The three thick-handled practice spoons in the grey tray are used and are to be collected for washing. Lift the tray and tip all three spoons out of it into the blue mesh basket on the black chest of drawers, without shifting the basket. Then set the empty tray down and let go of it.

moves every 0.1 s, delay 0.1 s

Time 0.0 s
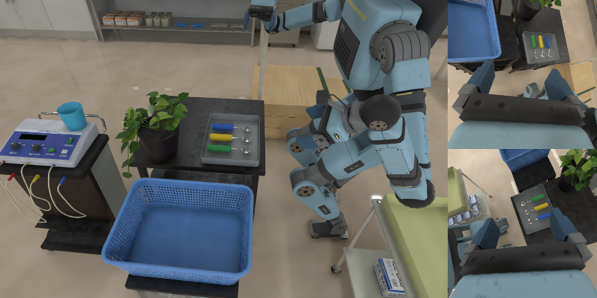C543 R536600531476564427405500531094e570632640 L555616388434559547540474588094e646668376

hold
L492502505
L478505513499499500500
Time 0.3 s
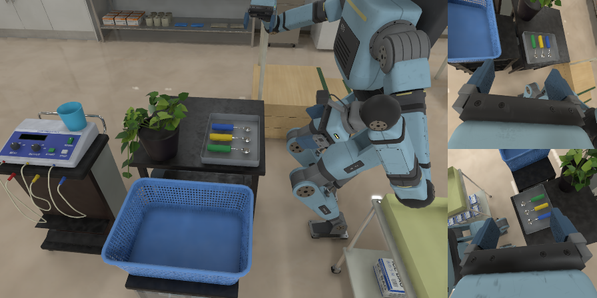C543 R536600531476564427405500531094e570632640 L554616389434559547540474588094e645668375

L467508520498497500500
L460510525498497500500
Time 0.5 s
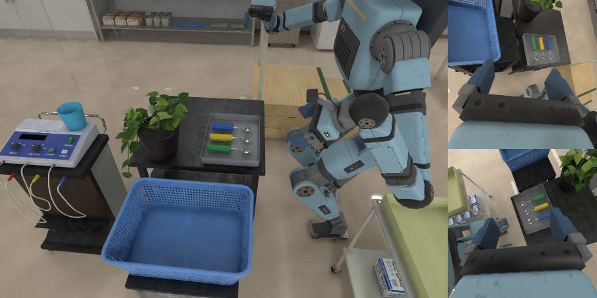C543 R536600531476564427405500531094e570632640 L546618393434560544538476589094e642666374

L458511528497497501500
L458512530497497501500
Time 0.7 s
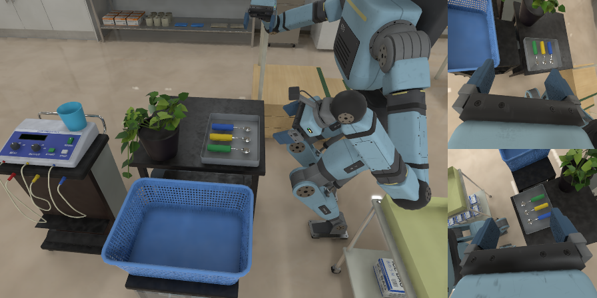C543 R536600531476564427405500531094e570632640 L537621399433561542536478591094e637664371

L459513532497496500500e470495496
L461513533497496500500
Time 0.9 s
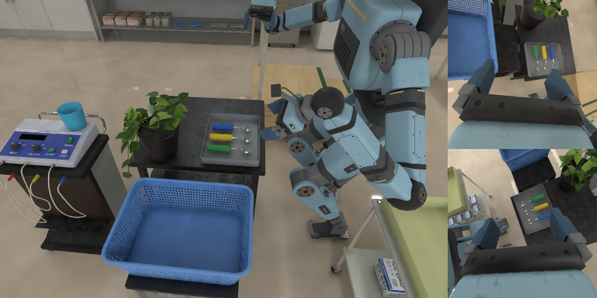C543 R536600531476564427405500531094e570632640 L528624406432562538533480592094e630663370

L463513535497496501500
L465514536497496501500
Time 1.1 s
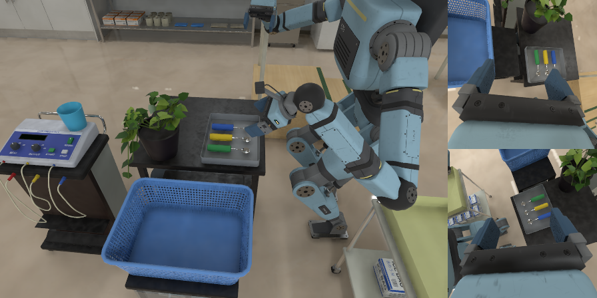C543 R535600531476564427405500531094e570632640 L519627414430563535531482593094e623662370

L467515538497496501500
L470516541496495501500e464507519
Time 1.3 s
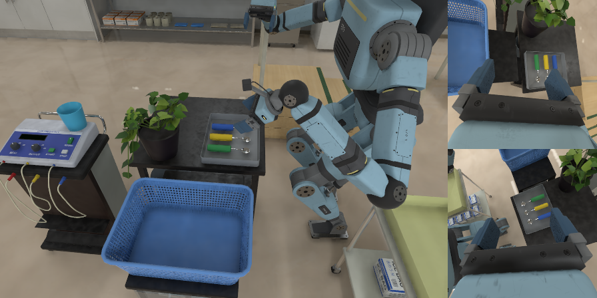C543 R536600531476564427405500531094e570632640 L512630422429563531528484595094e615661372

L474517543496495501500e465512525
L479518545496496500500e468513528
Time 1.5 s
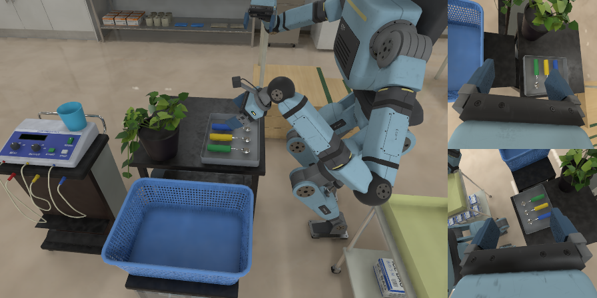C543 R535600531476564427405500531094e570632640 L506634432428564526524488596094e607664377

L485519547496495500500
L489519548496495501493
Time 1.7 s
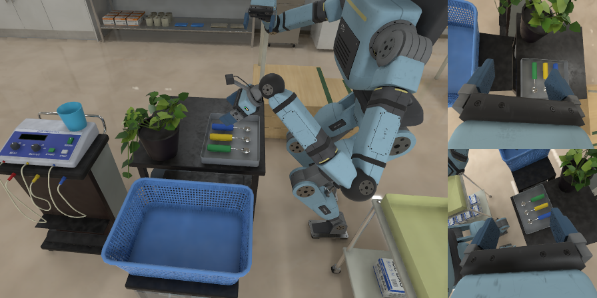C543 R535600531476564427405500531094e570632640 L502638442427565521520491597094e601667384

L495520549497496501500
L500520548497496500484
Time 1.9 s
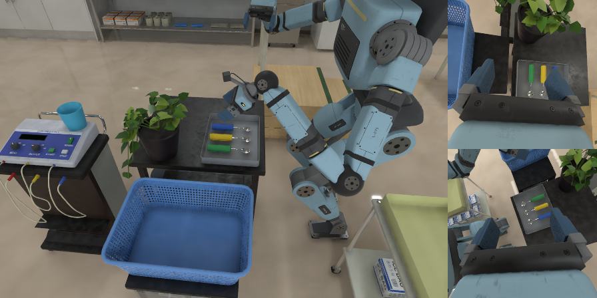C543 R535600531476564427405500531094e570632640 L500643453426565517517494598087e597670391

L504519545497496500500e486509525
L506516542498497500500e476480490
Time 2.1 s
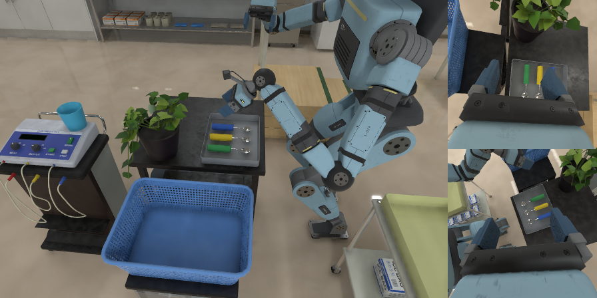C543 R536600531476564427405500531094e570632640 L501647463425565513514496599078e593673397

L508515539498498500490e460448462
L510517535498498500500e451434462
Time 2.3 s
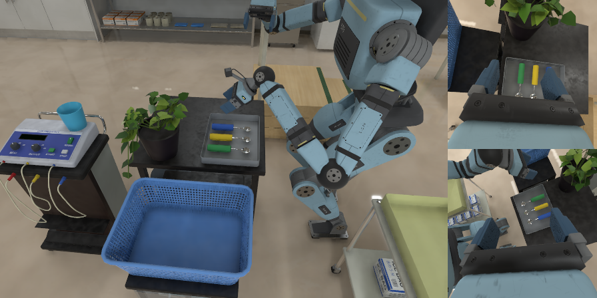C543 R536600531476564427405500531094e570632640 L503650472425565510512498599068e585662390

L511518533e451435477
L512518535499499499491e449438495
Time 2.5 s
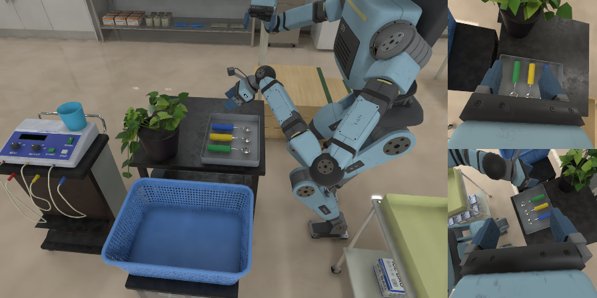C543 R536600531476564427405500531094e570632640 L505654480424565509511499599068e574648385

L514520538e449444512
L515522541500499499493e452453526
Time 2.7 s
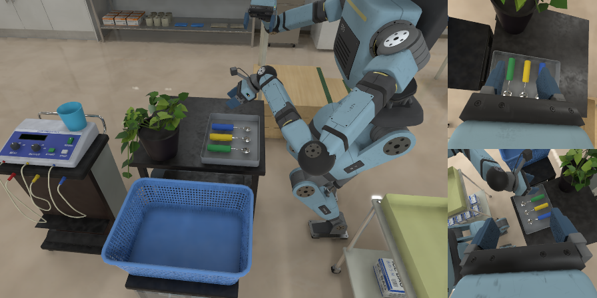C543 R536600530476564427405500531094e570632640 L508659489424565507510500600059e562636387

L515523543e457464537
L515523545500501499496e464476543
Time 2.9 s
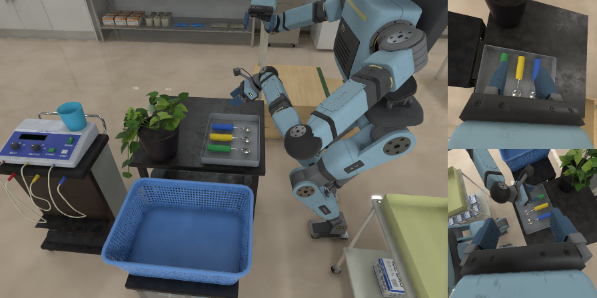C543 R535600531476564427405500531094e570632640 L512664498424565507509500600052e552628395

L514524545e470486549
L511525545500500499500e476494551
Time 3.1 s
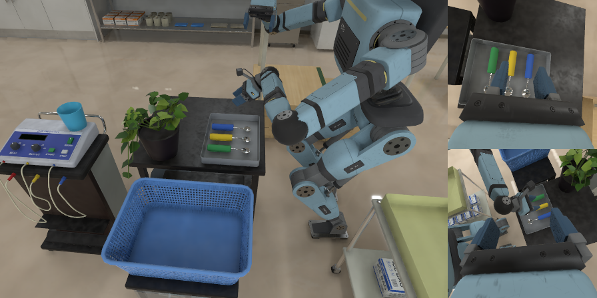C543 R536600531476564427405500531094e570632640 L515669508424565507509500600048e546624406

L508526546e482501552
L506526546e488506551
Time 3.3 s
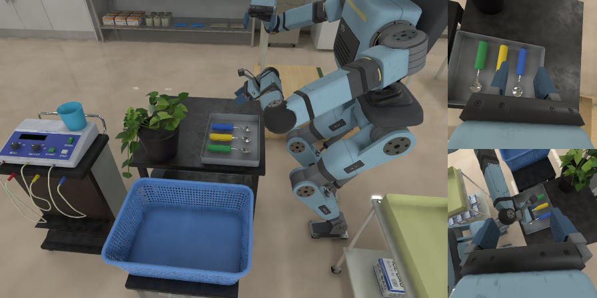C543 R536600531476564427405500531094e570632640 L516675519425565507509500600048e541624418

L503526543e493508548
L500524539e494504544
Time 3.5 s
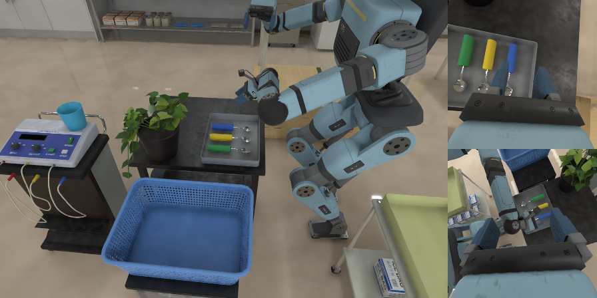C543 R535600531476564427405500531094e570632640 L517681528425566507509500600048e540626429

L497520532e493493540
L496514522e493487531
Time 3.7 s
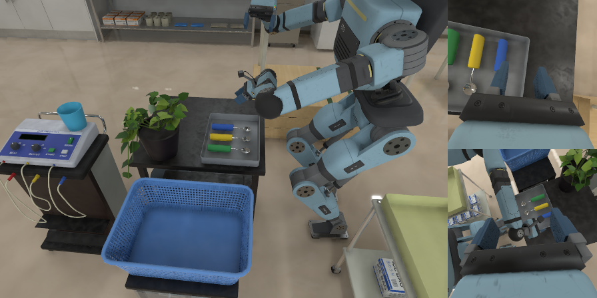C543 R535600531476564427405500531094e570632640 L516686536425566507509500600048e538625438

L498506511e496491515
hold
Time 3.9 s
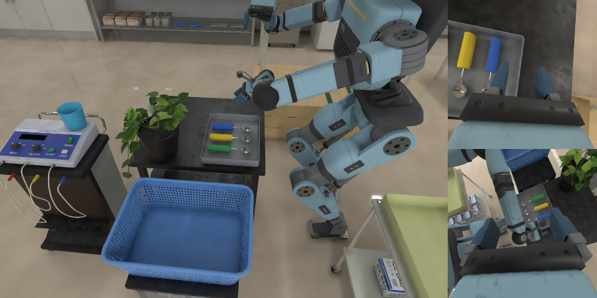C543 R536600531476564427405500531094e570632640 L516688539425566507509500600048e537623442

hold
hold
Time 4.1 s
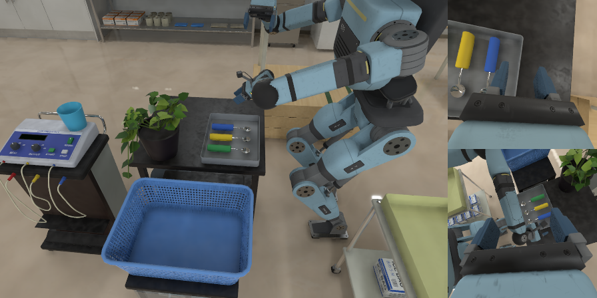C543 R536600531476564427405500531094e570632640 L516688539425566507509500600048e537623442

L498514500500500498500e498494506
L495529500499500495492e499497510
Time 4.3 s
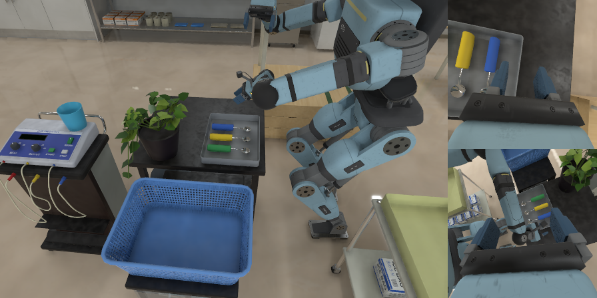C543 R536600531476564427405500531094e570632640 L515690539426567507509500600048e537622444

L493537501499500493500e503508507
L492541500499501492482e506517505
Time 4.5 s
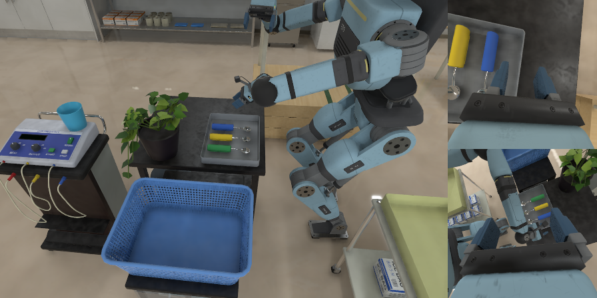C543 R536600531476564427405500531094e570632640 L514698539429570506509500600040e537624446

L494539500500501493500e506518505
L495533500500500496500
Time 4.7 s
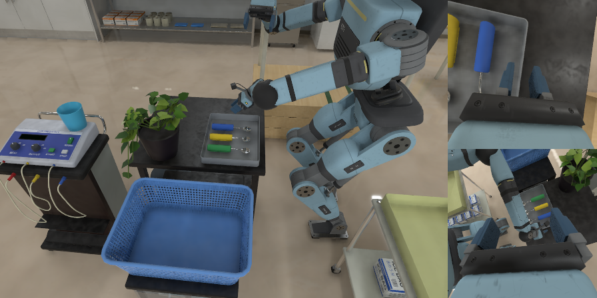C543 R536600531476564427405500531094e570632640 L512707539433574507510500600030e539628447

L496525500500500498500
L497517500
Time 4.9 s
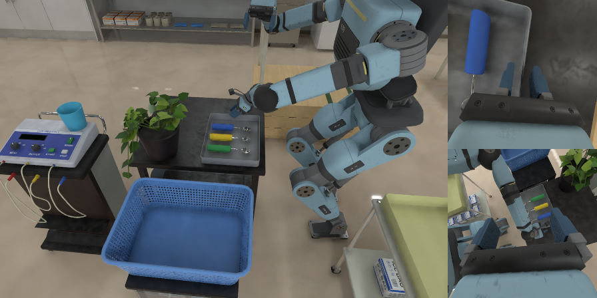C543 R535600531476564427405500531094e570632640 L511713539434575506510500600030e540631448

L499509500
L500503500500500500497
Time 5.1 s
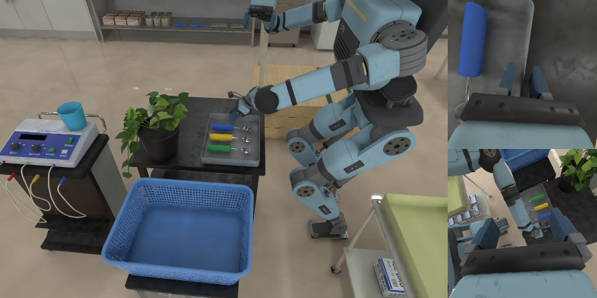C543 R536600531476564427405500531094e570632640 L511716539435575506510500600030e540632448

hold
hold
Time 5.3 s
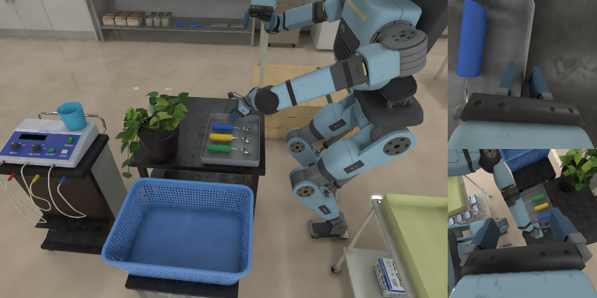C543 R536600531476564427405500531094e570632640 L511716539435575506510500600027e541632448

L500500500500500500473
hold
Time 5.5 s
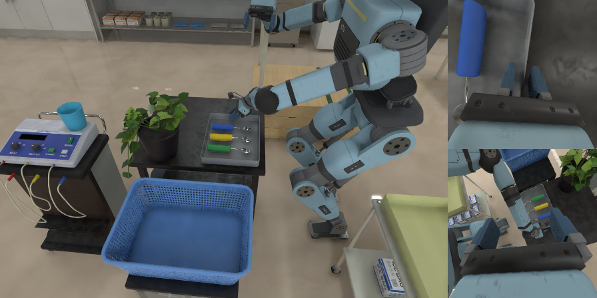C543 R536600531476564427405500531094e570632640 L511716539435575506510500600006e541632448

hold
hold
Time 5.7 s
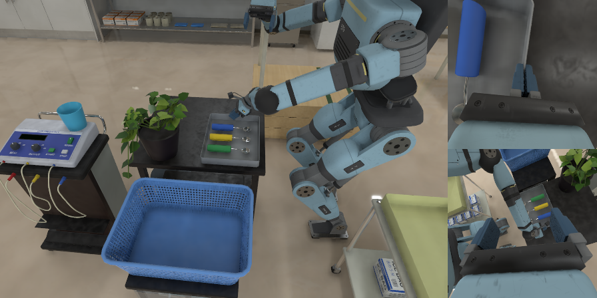C543 R536600531476564427405500531094e570632640 L511716539435575506510500600003e541632448

hold
L500491499
L500481498
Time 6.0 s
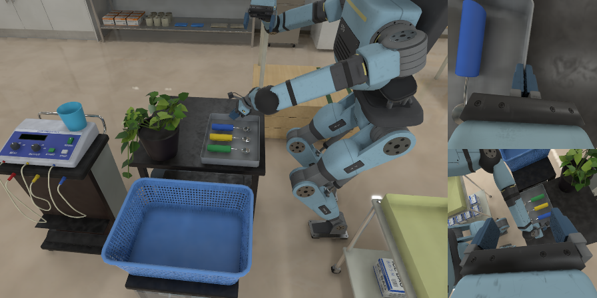C543 R535600531476564427405501531094e570632640 L511715539435576507510499600003e540632447

L500470493e492480490
L502463488498501501500e490473486
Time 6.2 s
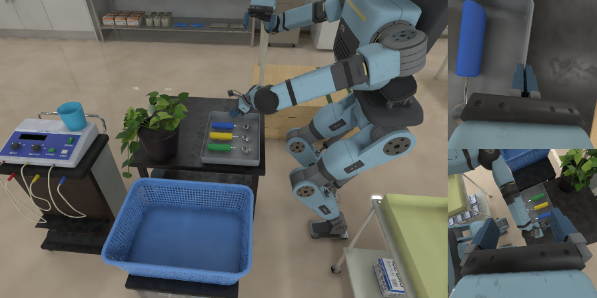C543 R535600531476564427405501531094e570632640 L511710538435576508510498600003e540631446

L502461479498502501500
L502462471498503500500
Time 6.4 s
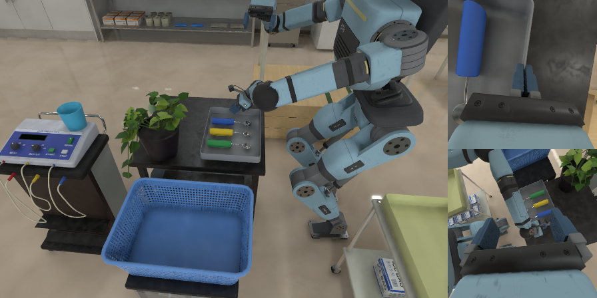C543 R535600531476563427405501531094e570632640 L512700533435575508511498599003e537622439

L501466465498503500500
L501469462498503501500e499472461
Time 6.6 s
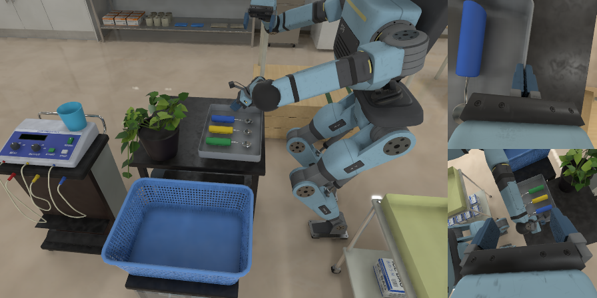C543 R535600531476564427405501531094e570632640 L512692526435576510513498599003e536617430

L501471461498503501500e502473460
L500472460498504500500e505472459
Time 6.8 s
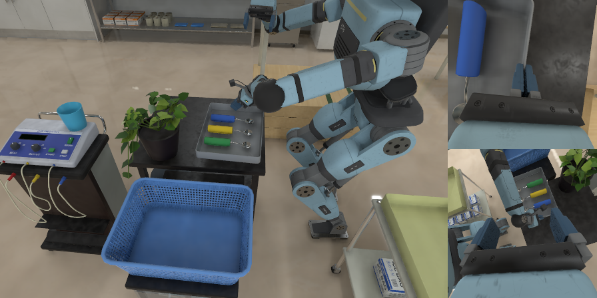C543 R535600531476563427405501531094e570632640 L512686517435575512516498599003e537611420

L498473458498504500500
L497474457497503501500
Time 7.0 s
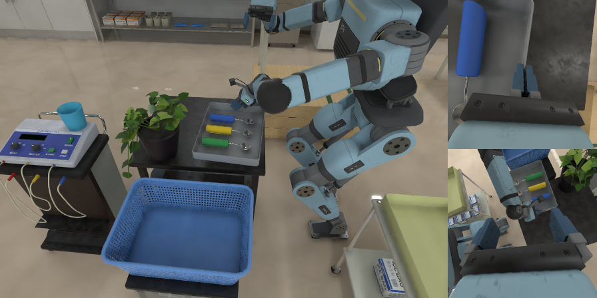C543 R535600531476564427405501531094e570632640 L512680508436576514519498598003e539605410

L497475458497503501500e515476457
L496475459498503500500e518475457
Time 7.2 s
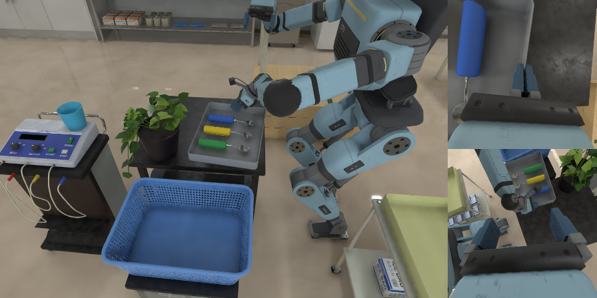C543 R535600531476564427405501531094e570632640 L511675499436576515522499598003e543600400

L495476460499503500500e520475461
L495478463499503501500e521478465
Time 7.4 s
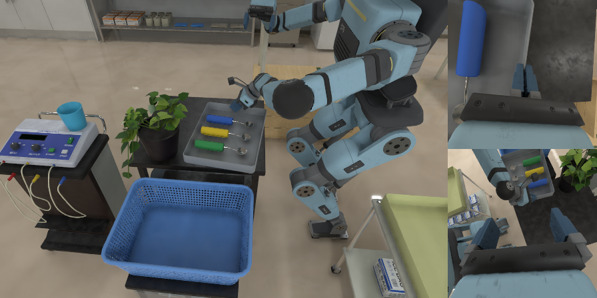C543 R535600531476564427405501531094e570632640 L510669490437576518525497597003e548595390

L496481469499502501500e520483469
L497486477500501500500e516489478
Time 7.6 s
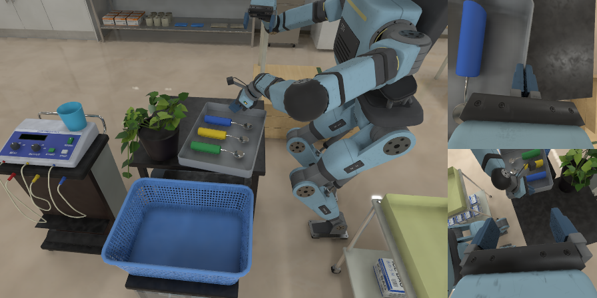C543 R536600531476564427405500531094e570632640 L510665483437575520527497596003e553591382

L498492488
L499497496498500501500
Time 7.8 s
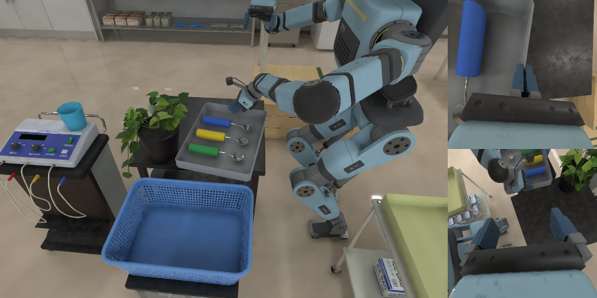C543 R536600530476564427405500531094e570632640 L509663480438576521527495596003e555590379

hold
L500499500
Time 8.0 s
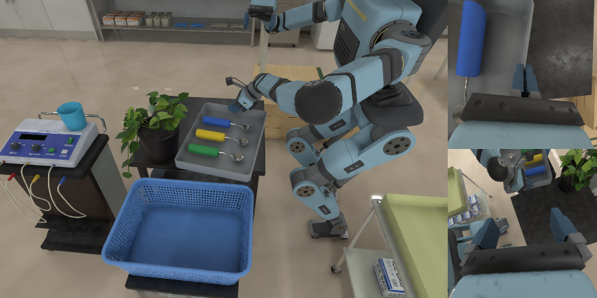C543 R535600531476564427405501531094e570632640 L509663479438576521527496596003e555590379

L499497498
L497491487500501501500
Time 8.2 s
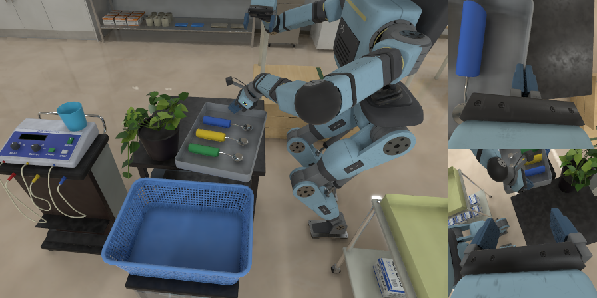C543 R535600531476564427405500531094e570632640 L509663479438575521527496596003e556590379

L495483475502502500500
L492476466506502498500e533484466
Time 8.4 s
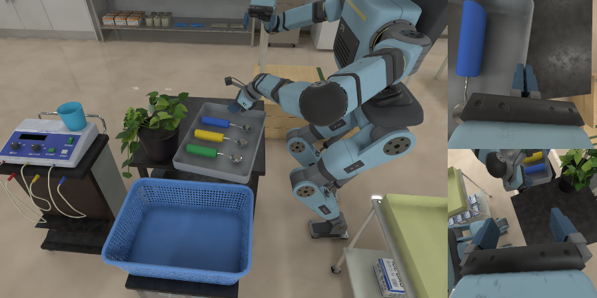C543 R535600531476564427405501531094e570632640 L508660474439575525529492595003e561588373

L489472462509501497500e539484464
L487470461511500497500e540486468
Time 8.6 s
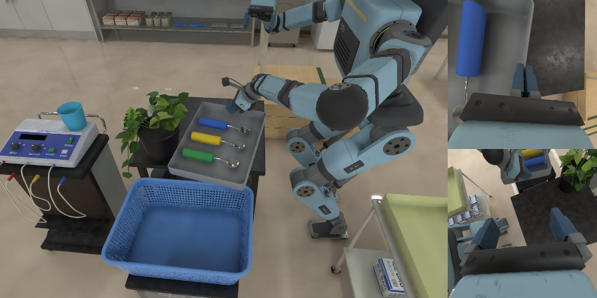C543 R536600531476564427405500531094e570632640 L505654466442574532530483594003e570585365

L486469461512500496500e540486471
L484469463513499496500e536489476
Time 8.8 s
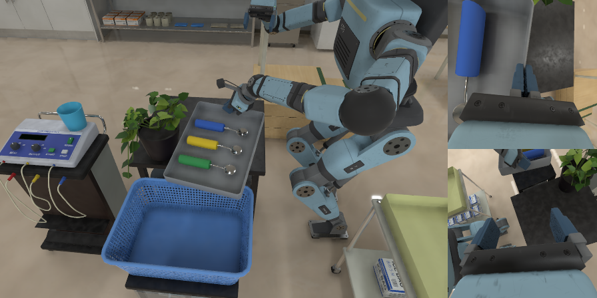C543 R535600531476564427405500531094e570632640 L502647457445572541530471591003e579582358

L483470464514498496500e531494482
L482472464515498496500
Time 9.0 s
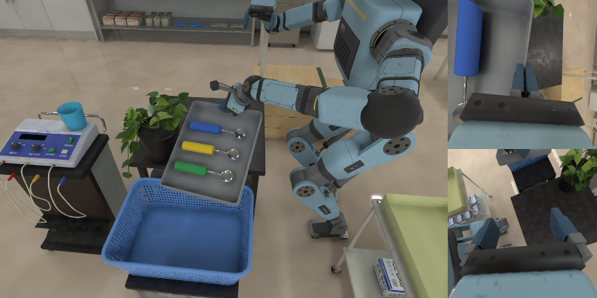C543 R536600531476564427405500531094e570632640 L498640449447569550527458587003e586580354

L480474464515498496500
L479477463515498496500
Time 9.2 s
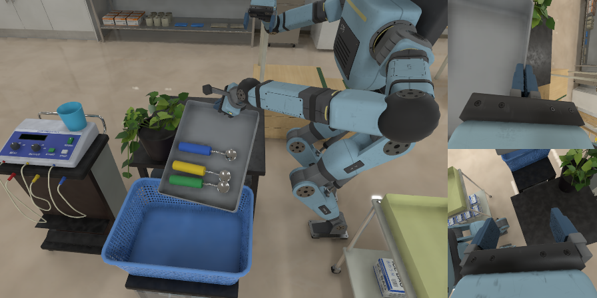C543 R535600531476564427405500531094e570632640 L494635441449563558524446580003e591582351

L479480463515497496500
L479483463514496496500
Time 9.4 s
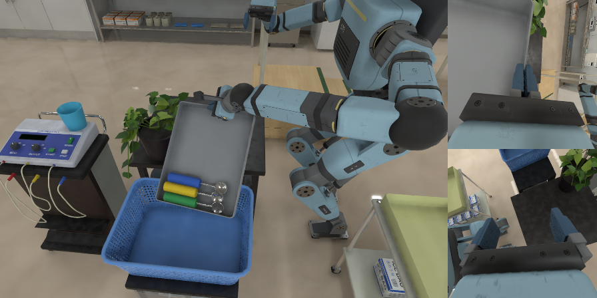C543 R535600530476564427405500531094e570632640 L489630433450557565520434572003e595585349

L479486463514496497500
L479489462515496497500
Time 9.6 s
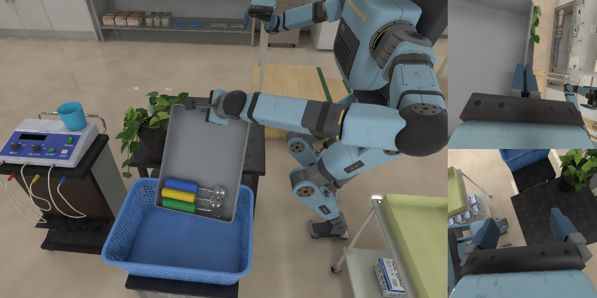C543 R535600531476564427405500531094e570632640 L485627425450549571516425564003e596588348

L479491461515495497500
L479492460514495497500
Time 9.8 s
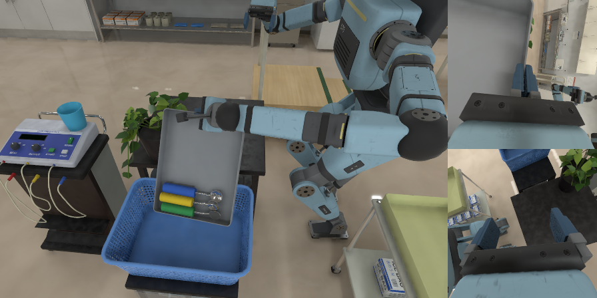C543 R535600531476564427405500531094e570632640 L480625416449541576512416553003e597590348

L481492459514495497500
L483491458515494498500
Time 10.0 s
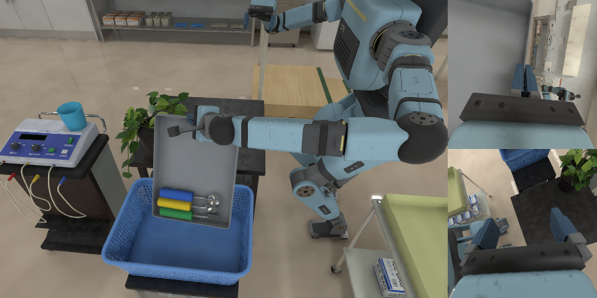C543 R535600531476564427405500531094e570632640 L475623407447533579508410542003e596592349

L485491458515494498500e497504501
L487491457515494498500e497503501
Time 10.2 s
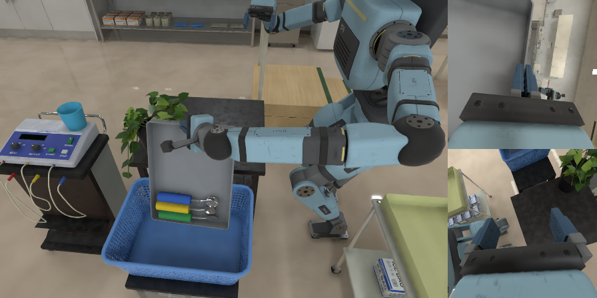C543 R535600531476564427405500531094e570632640 L472622397445523580504405530003e596593349

L488490456516493499500e498505501
L490492454516493499500e498507501
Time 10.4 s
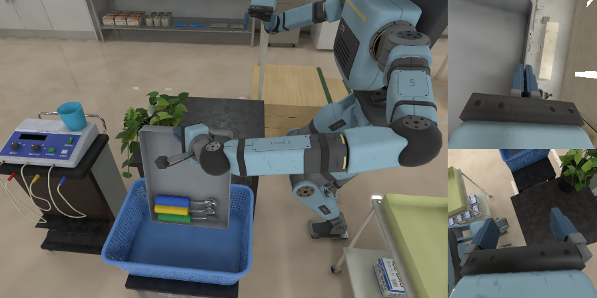C543 R535600531476564427405501531094e570632640 L469619387441513580502402518003e595595349

L493494454516494499500e497506502
L496496455516494500500
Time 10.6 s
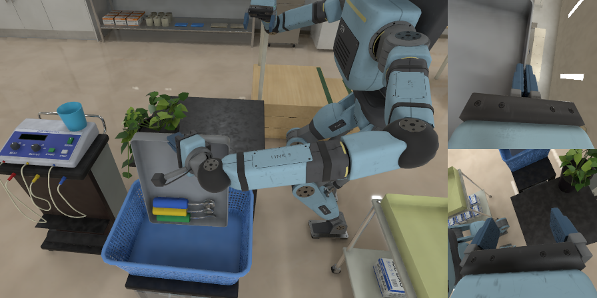C543 R535600531476564427405500531094e570632640 L468619379438506578501400508003e595595349

L498498455516493500500
L500501455516493500500
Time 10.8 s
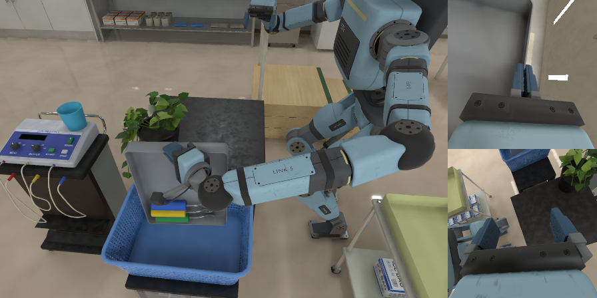C543 R535600531476564427405500531094e570632640 L467618367433493574501400492003e594598350

L502503455516493501500
L505506456517493501500
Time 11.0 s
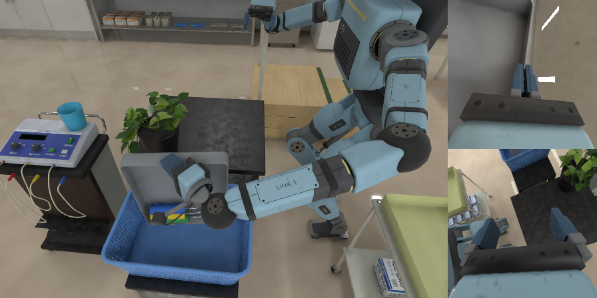C543 R535600531476564427405500531094e570632640 L467618359431486571502402482003e593599350

L507508457517494501500
L508509461515494502500
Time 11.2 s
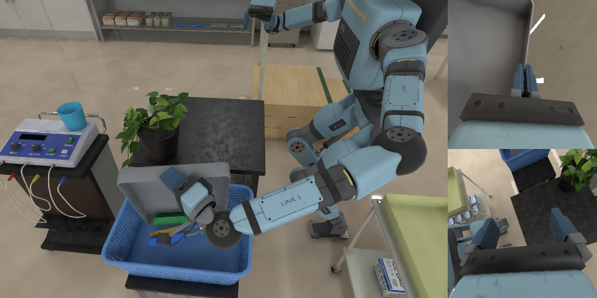C543 R536600531476564427405500531094e570632640 L469621347427474563504406467003e593604351

L507509466513495502500e496510504
L506508474511496502500e496507504
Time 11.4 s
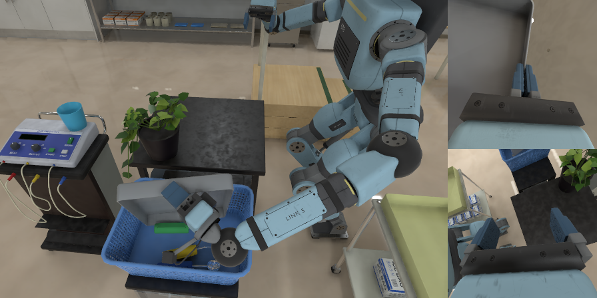C543 R536600531476564427405500531094e570632640 L471623339425467557508410457003e592606352

L504505482508497501500
L502503492
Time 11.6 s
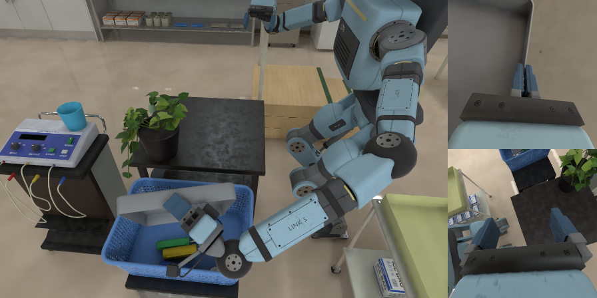C543 R535600531476564427405500531094e570632640 L472624335424463554509412453003e591607352

L501501498502499500500
hold
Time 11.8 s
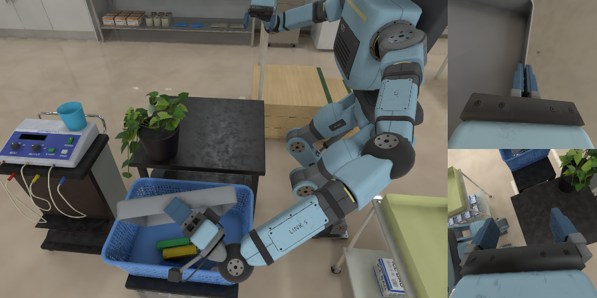C543 R535600531476564427405500531094e570632640 L472625334424462552510413451003e591608353

hold
L501487511497502499500
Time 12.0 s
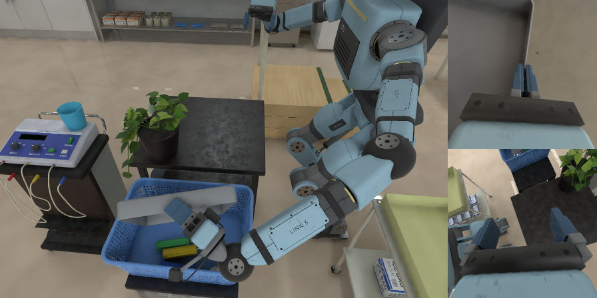C543 R535600531476564427405500531094e570632640 L472625334424462552510413451003e591608353

L503476522493503498500
L506468531489503498500
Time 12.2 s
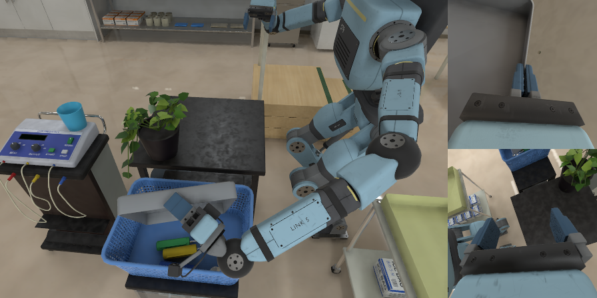C543 R535600530476564427405501531094e570632640 L472621337424465555508412454003e593606351

L507465538487503498500
L507466541486503499500
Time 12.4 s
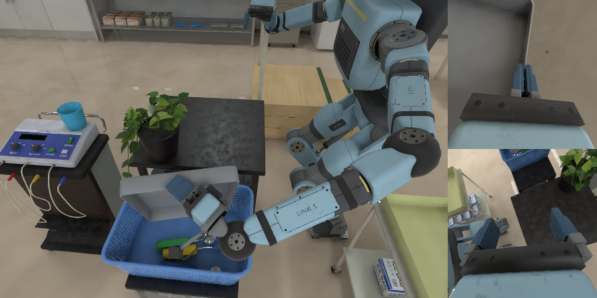C543 R536600531476564427405500531094e570632640 L474612347425474560505406465003e601599347

L508469543486503499500
L509472545486503498500
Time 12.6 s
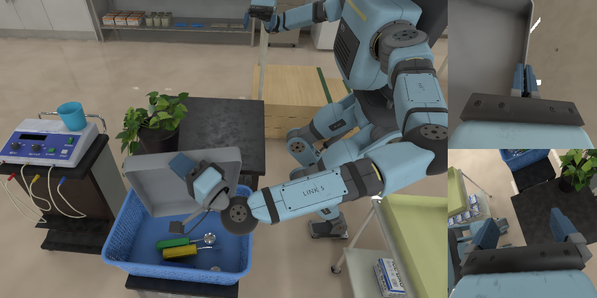C543 R535600531476564427405501531094e570632640 L475605356426482564503403476003e606595345

L509474547486503498500
L509478548485503499500
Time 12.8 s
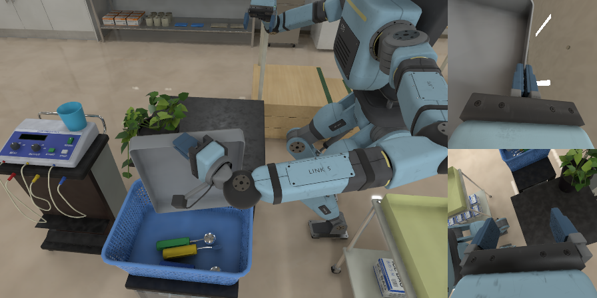C543 R536600531476564427405500531094e570632640 L477600367427491567501401488003e610593344

L510483550485503499500
L511488550485503499500
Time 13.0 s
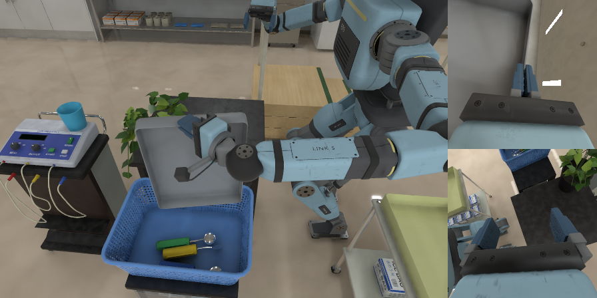C543 R536600531476564427405501531094e570632640 L479597375428498569500400497003e612592343

L511492551485503499500
L512497552485503500500
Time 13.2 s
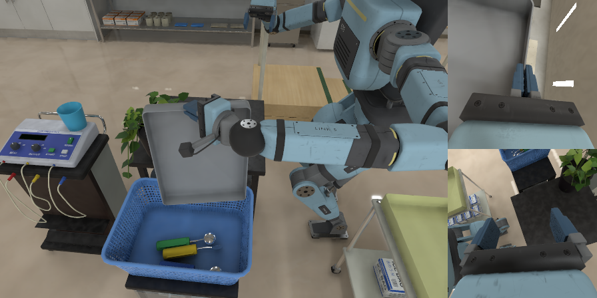C543 R536600531476564427405500531094e570632640 L482594389429509570499401512003e614591343

L512502552484503500500
L512507551484502499500
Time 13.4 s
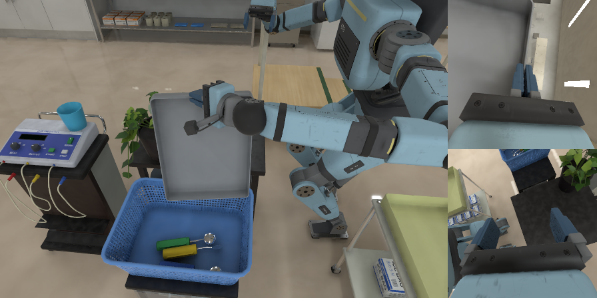C543 R536600531476564427405500531094e570632640 L485595401431518570499403525003e613590343

Re500500500 L512511551485502499500e491495502
L512515550485503500500
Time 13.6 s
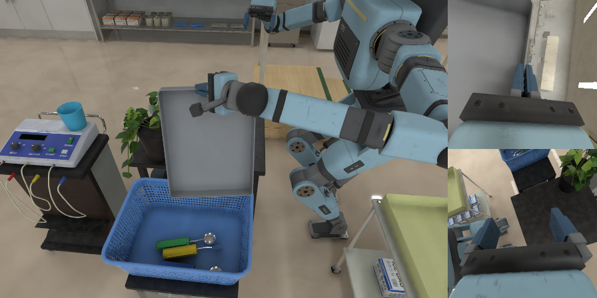C543 R536600531476564427405500531094e570632640 L487598412432527568499407536003e612590343

L512516549485503500500
L512520548485502499500
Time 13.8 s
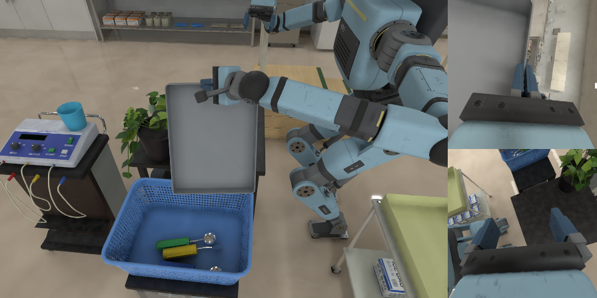C543 R535600531476564427405500531094e570632640 L490601423433535566500412547003e608589344

L512522547485502500500
L512524545485502500500
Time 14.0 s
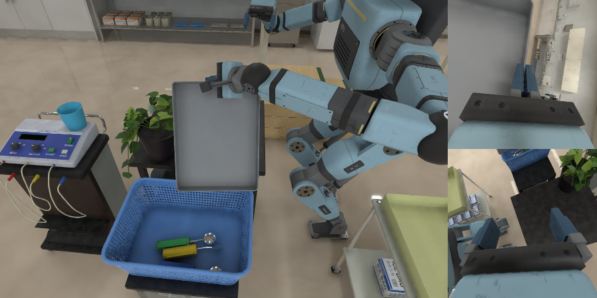C543 R536600531476564427405500531094e570632640 L492606434434543562501418557003e604588346

L512526544485501500500e474493510
L511527544485501500500
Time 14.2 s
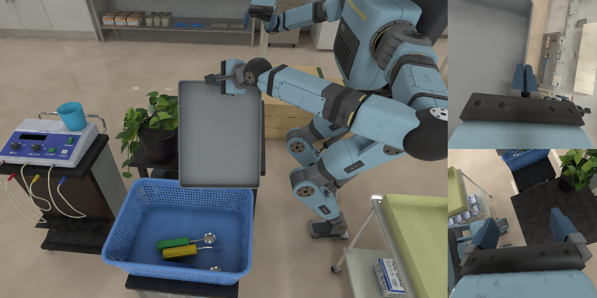C543 R536600531476564427405500531094e570632640 L495612444435550557501425566003e598587348

L511527543485502500500
L511530542485502500500
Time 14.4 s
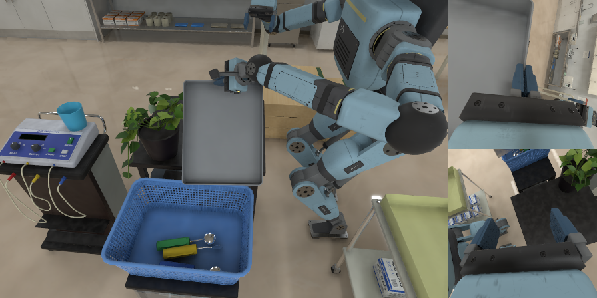C543 R535600531476564427405500531094e570632640 L498618454436556552502433574003e590586351

L511531541486501501500
L510532540486501501500
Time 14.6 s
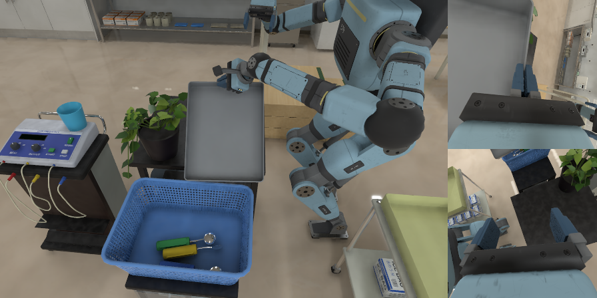C543 R535600531476564427405500531094e570632640 L500625463436561546503442581003e581587356

L510533539485501500500e457503531
L509534539485501500500e457504534
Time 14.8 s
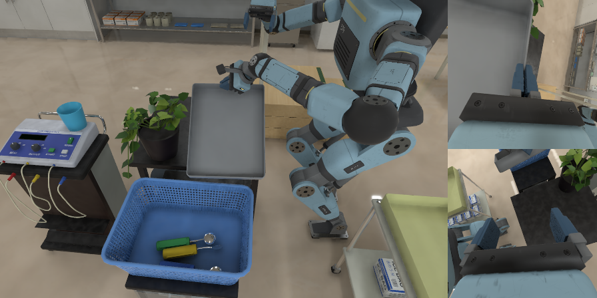C543 R535600531476564427405500531094e570632640 L502633472436566539504451587003e572588363

L509535538485502501500e458507537
L508537536485502501500e461511540
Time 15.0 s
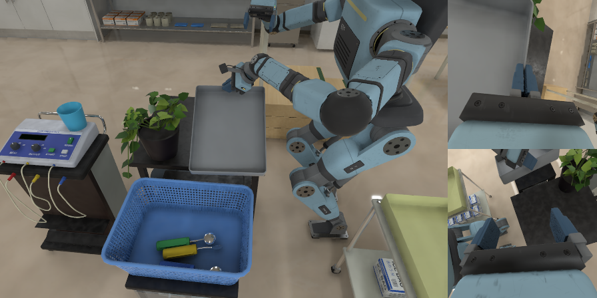C543 R536600531476564427405501531094e570632640 L504641480436569533505461592003e563590371

L507536535486501501500e462511545
L507538535486500501500e464513547
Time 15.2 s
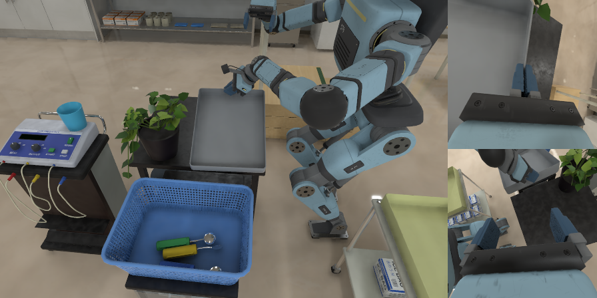C543 R535600531476564427405500531094e570632640 L505649488436572526506471596003e554593381

L506538535487501501500e468515549
L505539535488501500500e472517550
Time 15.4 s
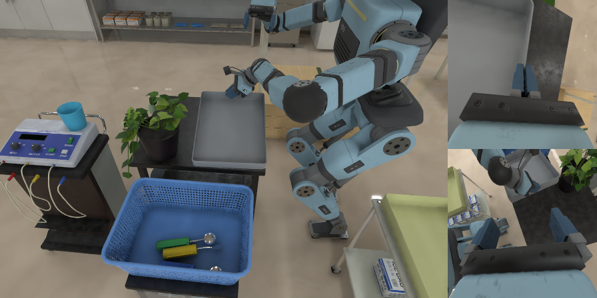C543 R536600531476564427405500531094e570632640 L507658496435574519507481598003e547596392

L505539534489501500500e476518551
L505539534491501501500e481521549
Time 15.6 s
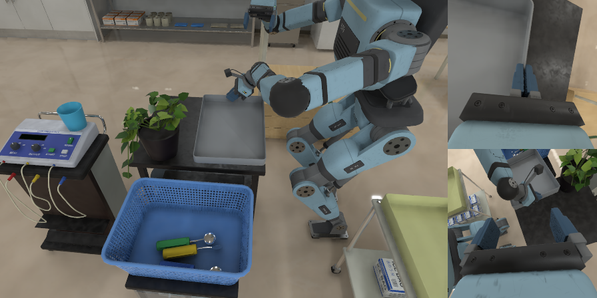C543 R535600531476564427405500531094e570632640 L507667504435575513507489599003e541600403

L504539534493501501500e485522549
L504538535494501500500
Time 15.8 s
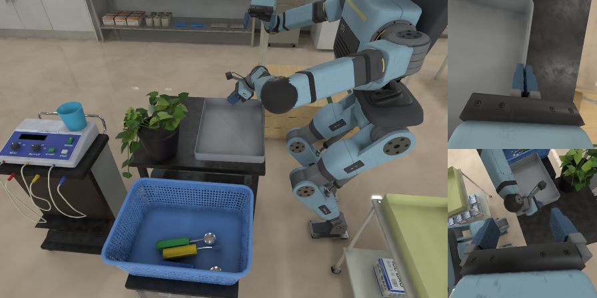C543 R536600531476564427405500531094e570632640 L508676511435575509508494600003e538606414

L504538536494500500500
L503538536496500501500
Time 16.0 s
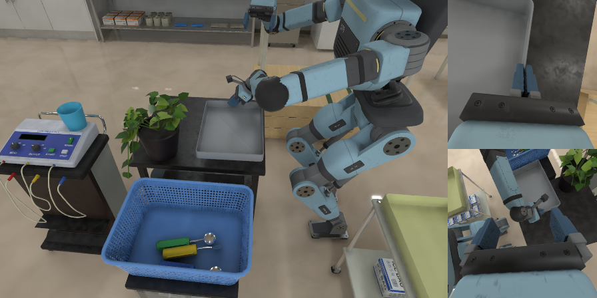C543 R535600531476564427405500531094e570632640 L509685520435575506508498600003e536612424

L503538535498501500500e500526542
L503539533499501500500e503525540
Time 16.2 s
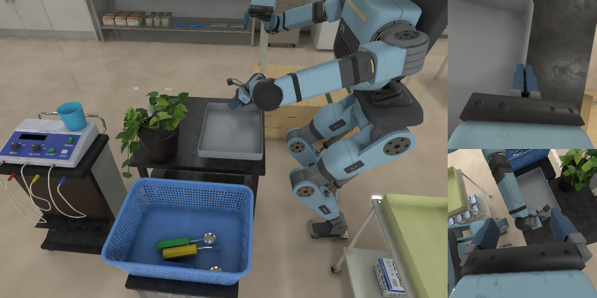C543 R535600531476564427405500531094e570632640 L509694528435575506509499600003e536618433

L502540530e506526537
L502539523e507524531
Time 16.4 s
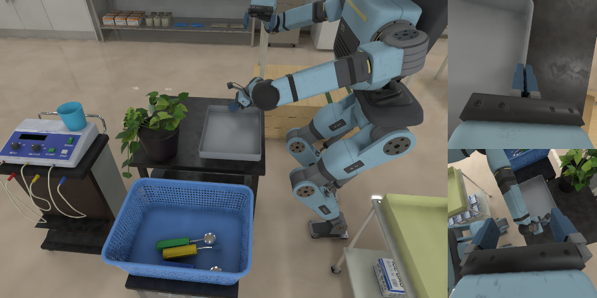C543 R535600531476564427405500531094e570632640 L510703535434575506509499600003e537624442

L502535515
L501527507
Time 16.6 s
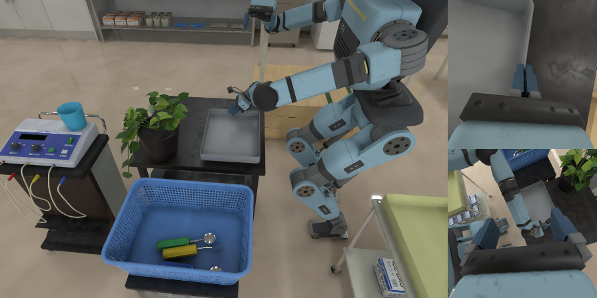C543 R535600531476564427405500531094e570632640 L510709538434575506509499600003e538627445

L500518502
L500509500
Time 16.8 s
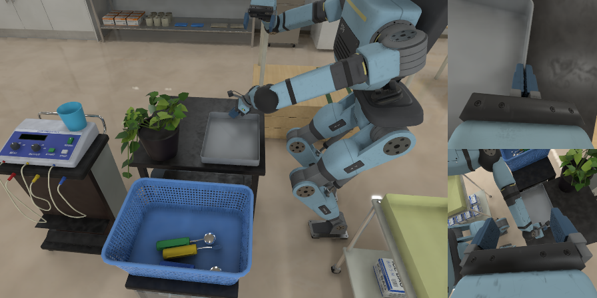C543 R535600531476564427405500531094e570632640 L510715539434575506509500600003e540632449

hold
hold
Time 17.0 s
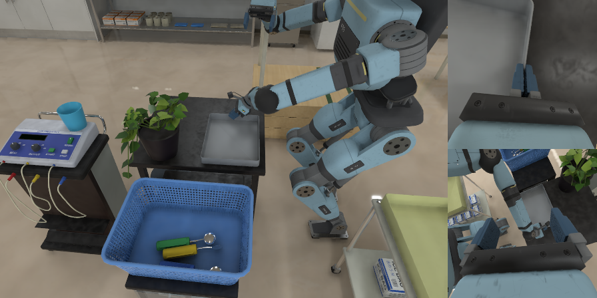C543 R536600531476564427405500531094e570632640 L510716539434575506509500600003e541632449

hold
L500501499500501499529
hold
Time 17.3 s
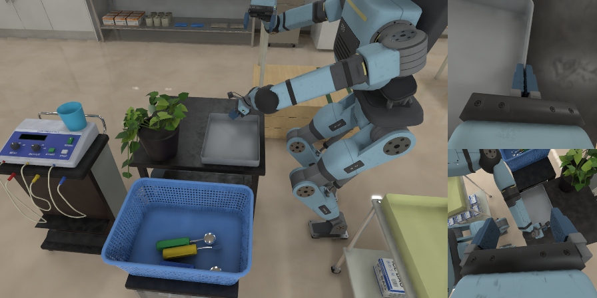C543 R536600531476564427405500531094e570632640 L510716539434575506509500600003e541632449

L500501500500500500500
hold
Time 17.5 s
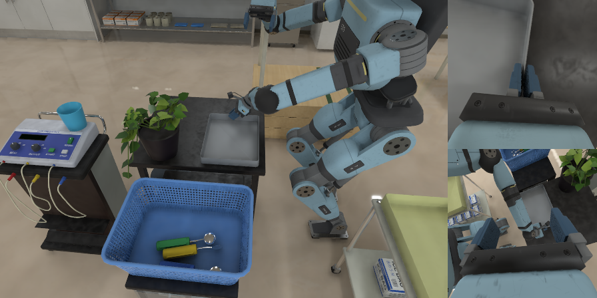C543 R536600531476564427405500531094e570632640 L510716539434575506509500600031e541632449

hold
hold
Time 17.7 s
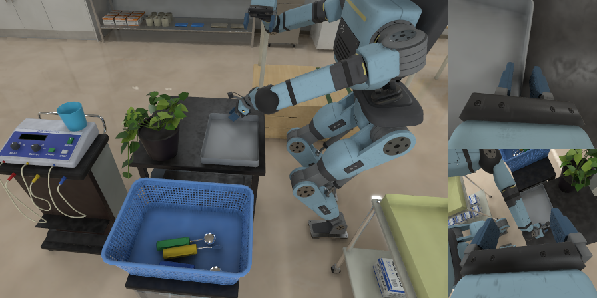C543 R536600531476564427405500531094e570632640 L510716539434575506509500600032e541632449

L501493500500500500513
L505481499
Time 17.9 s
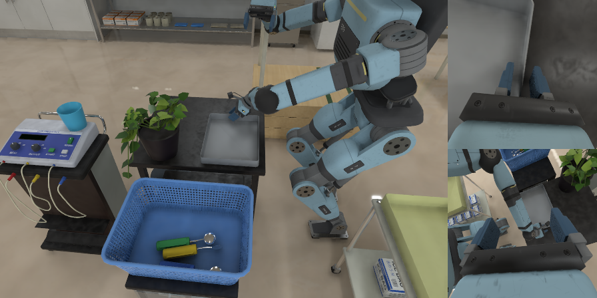C543 R535600531476564427405500531094e570632640 L510715539434575506509500600045e540632449

L511470499500500499518
L516463498e492480491
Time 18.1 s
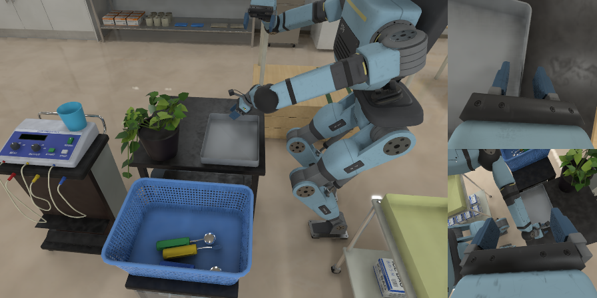C543 R535600531476564427405500531094e570632640 L513708539435575506509500600063e539629446

L521461498500500500520e492479493
L524462498e494482493
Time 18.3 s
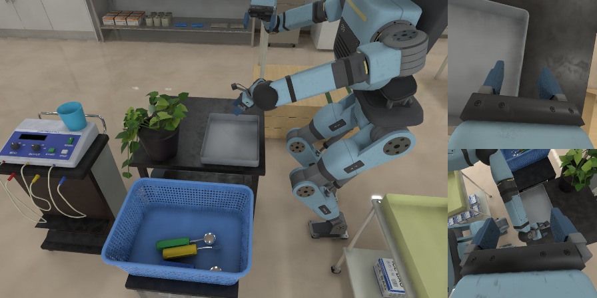C543 R536600531476564427405500531094e570632640 L518699538435576506510500600083e537624444

L526464497500500500511e495484495
L527467497
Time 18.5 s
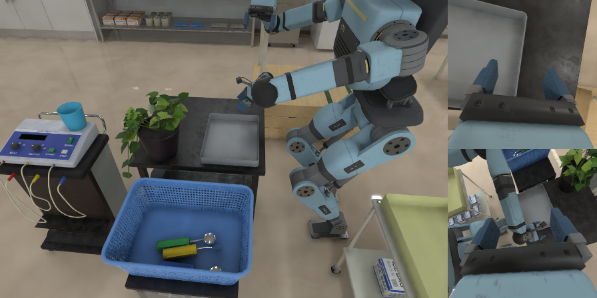C543 R536600531476564427405500531094e570632640 L523691538435575507510500600094e536620443

L525472498
L520478498
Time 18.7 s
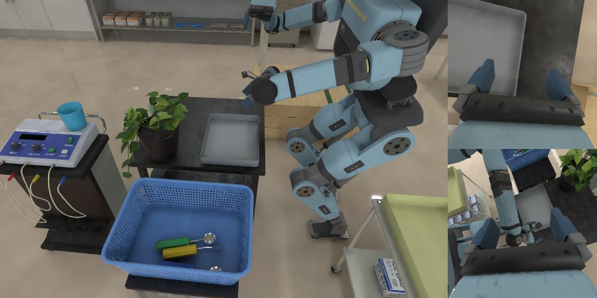C543 R536600531476564427405500531094e570632640 L529685537435575507510500600094e535618442

L513486499
L506495499
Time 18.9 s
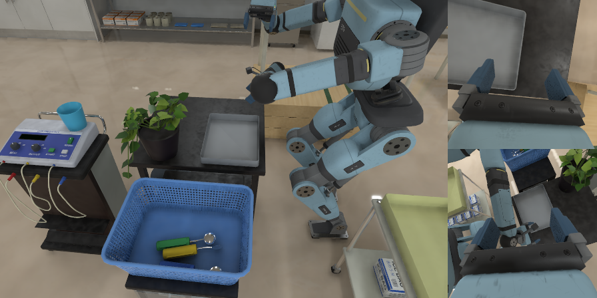C543 R536600531476564427405500531094e570632640 L532681537435575507510500600094e535617442

L501499500
hold
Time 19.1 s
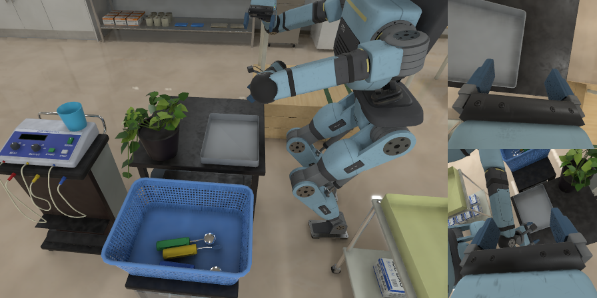C543 R536600531476564427405500531094e570632640 L533681537435575507510500600094e535617442

hold
hold
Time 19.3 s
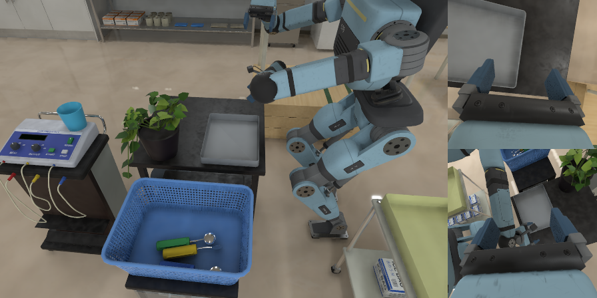C543 R536600531476564427405500531094e570632640 L532681537435576506510500600094e535617442

hold
hold
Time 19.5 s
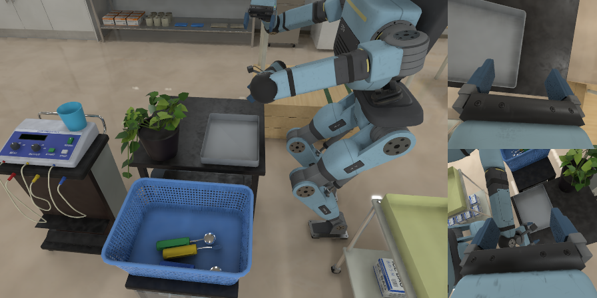C543 R536600531476564427405500531094e570632640 L532681537435576506510500600094e535617442

hold
hold
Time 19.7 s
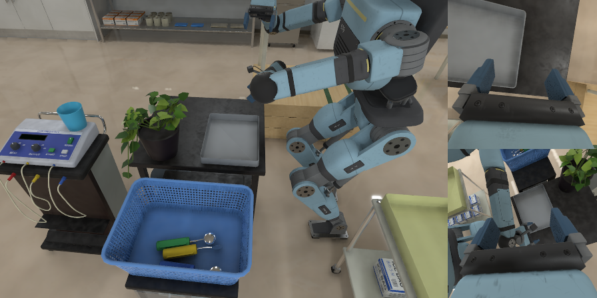C543 R536600531476564427405500531094e570632640 L532681537435576506510500600094e535617442

done
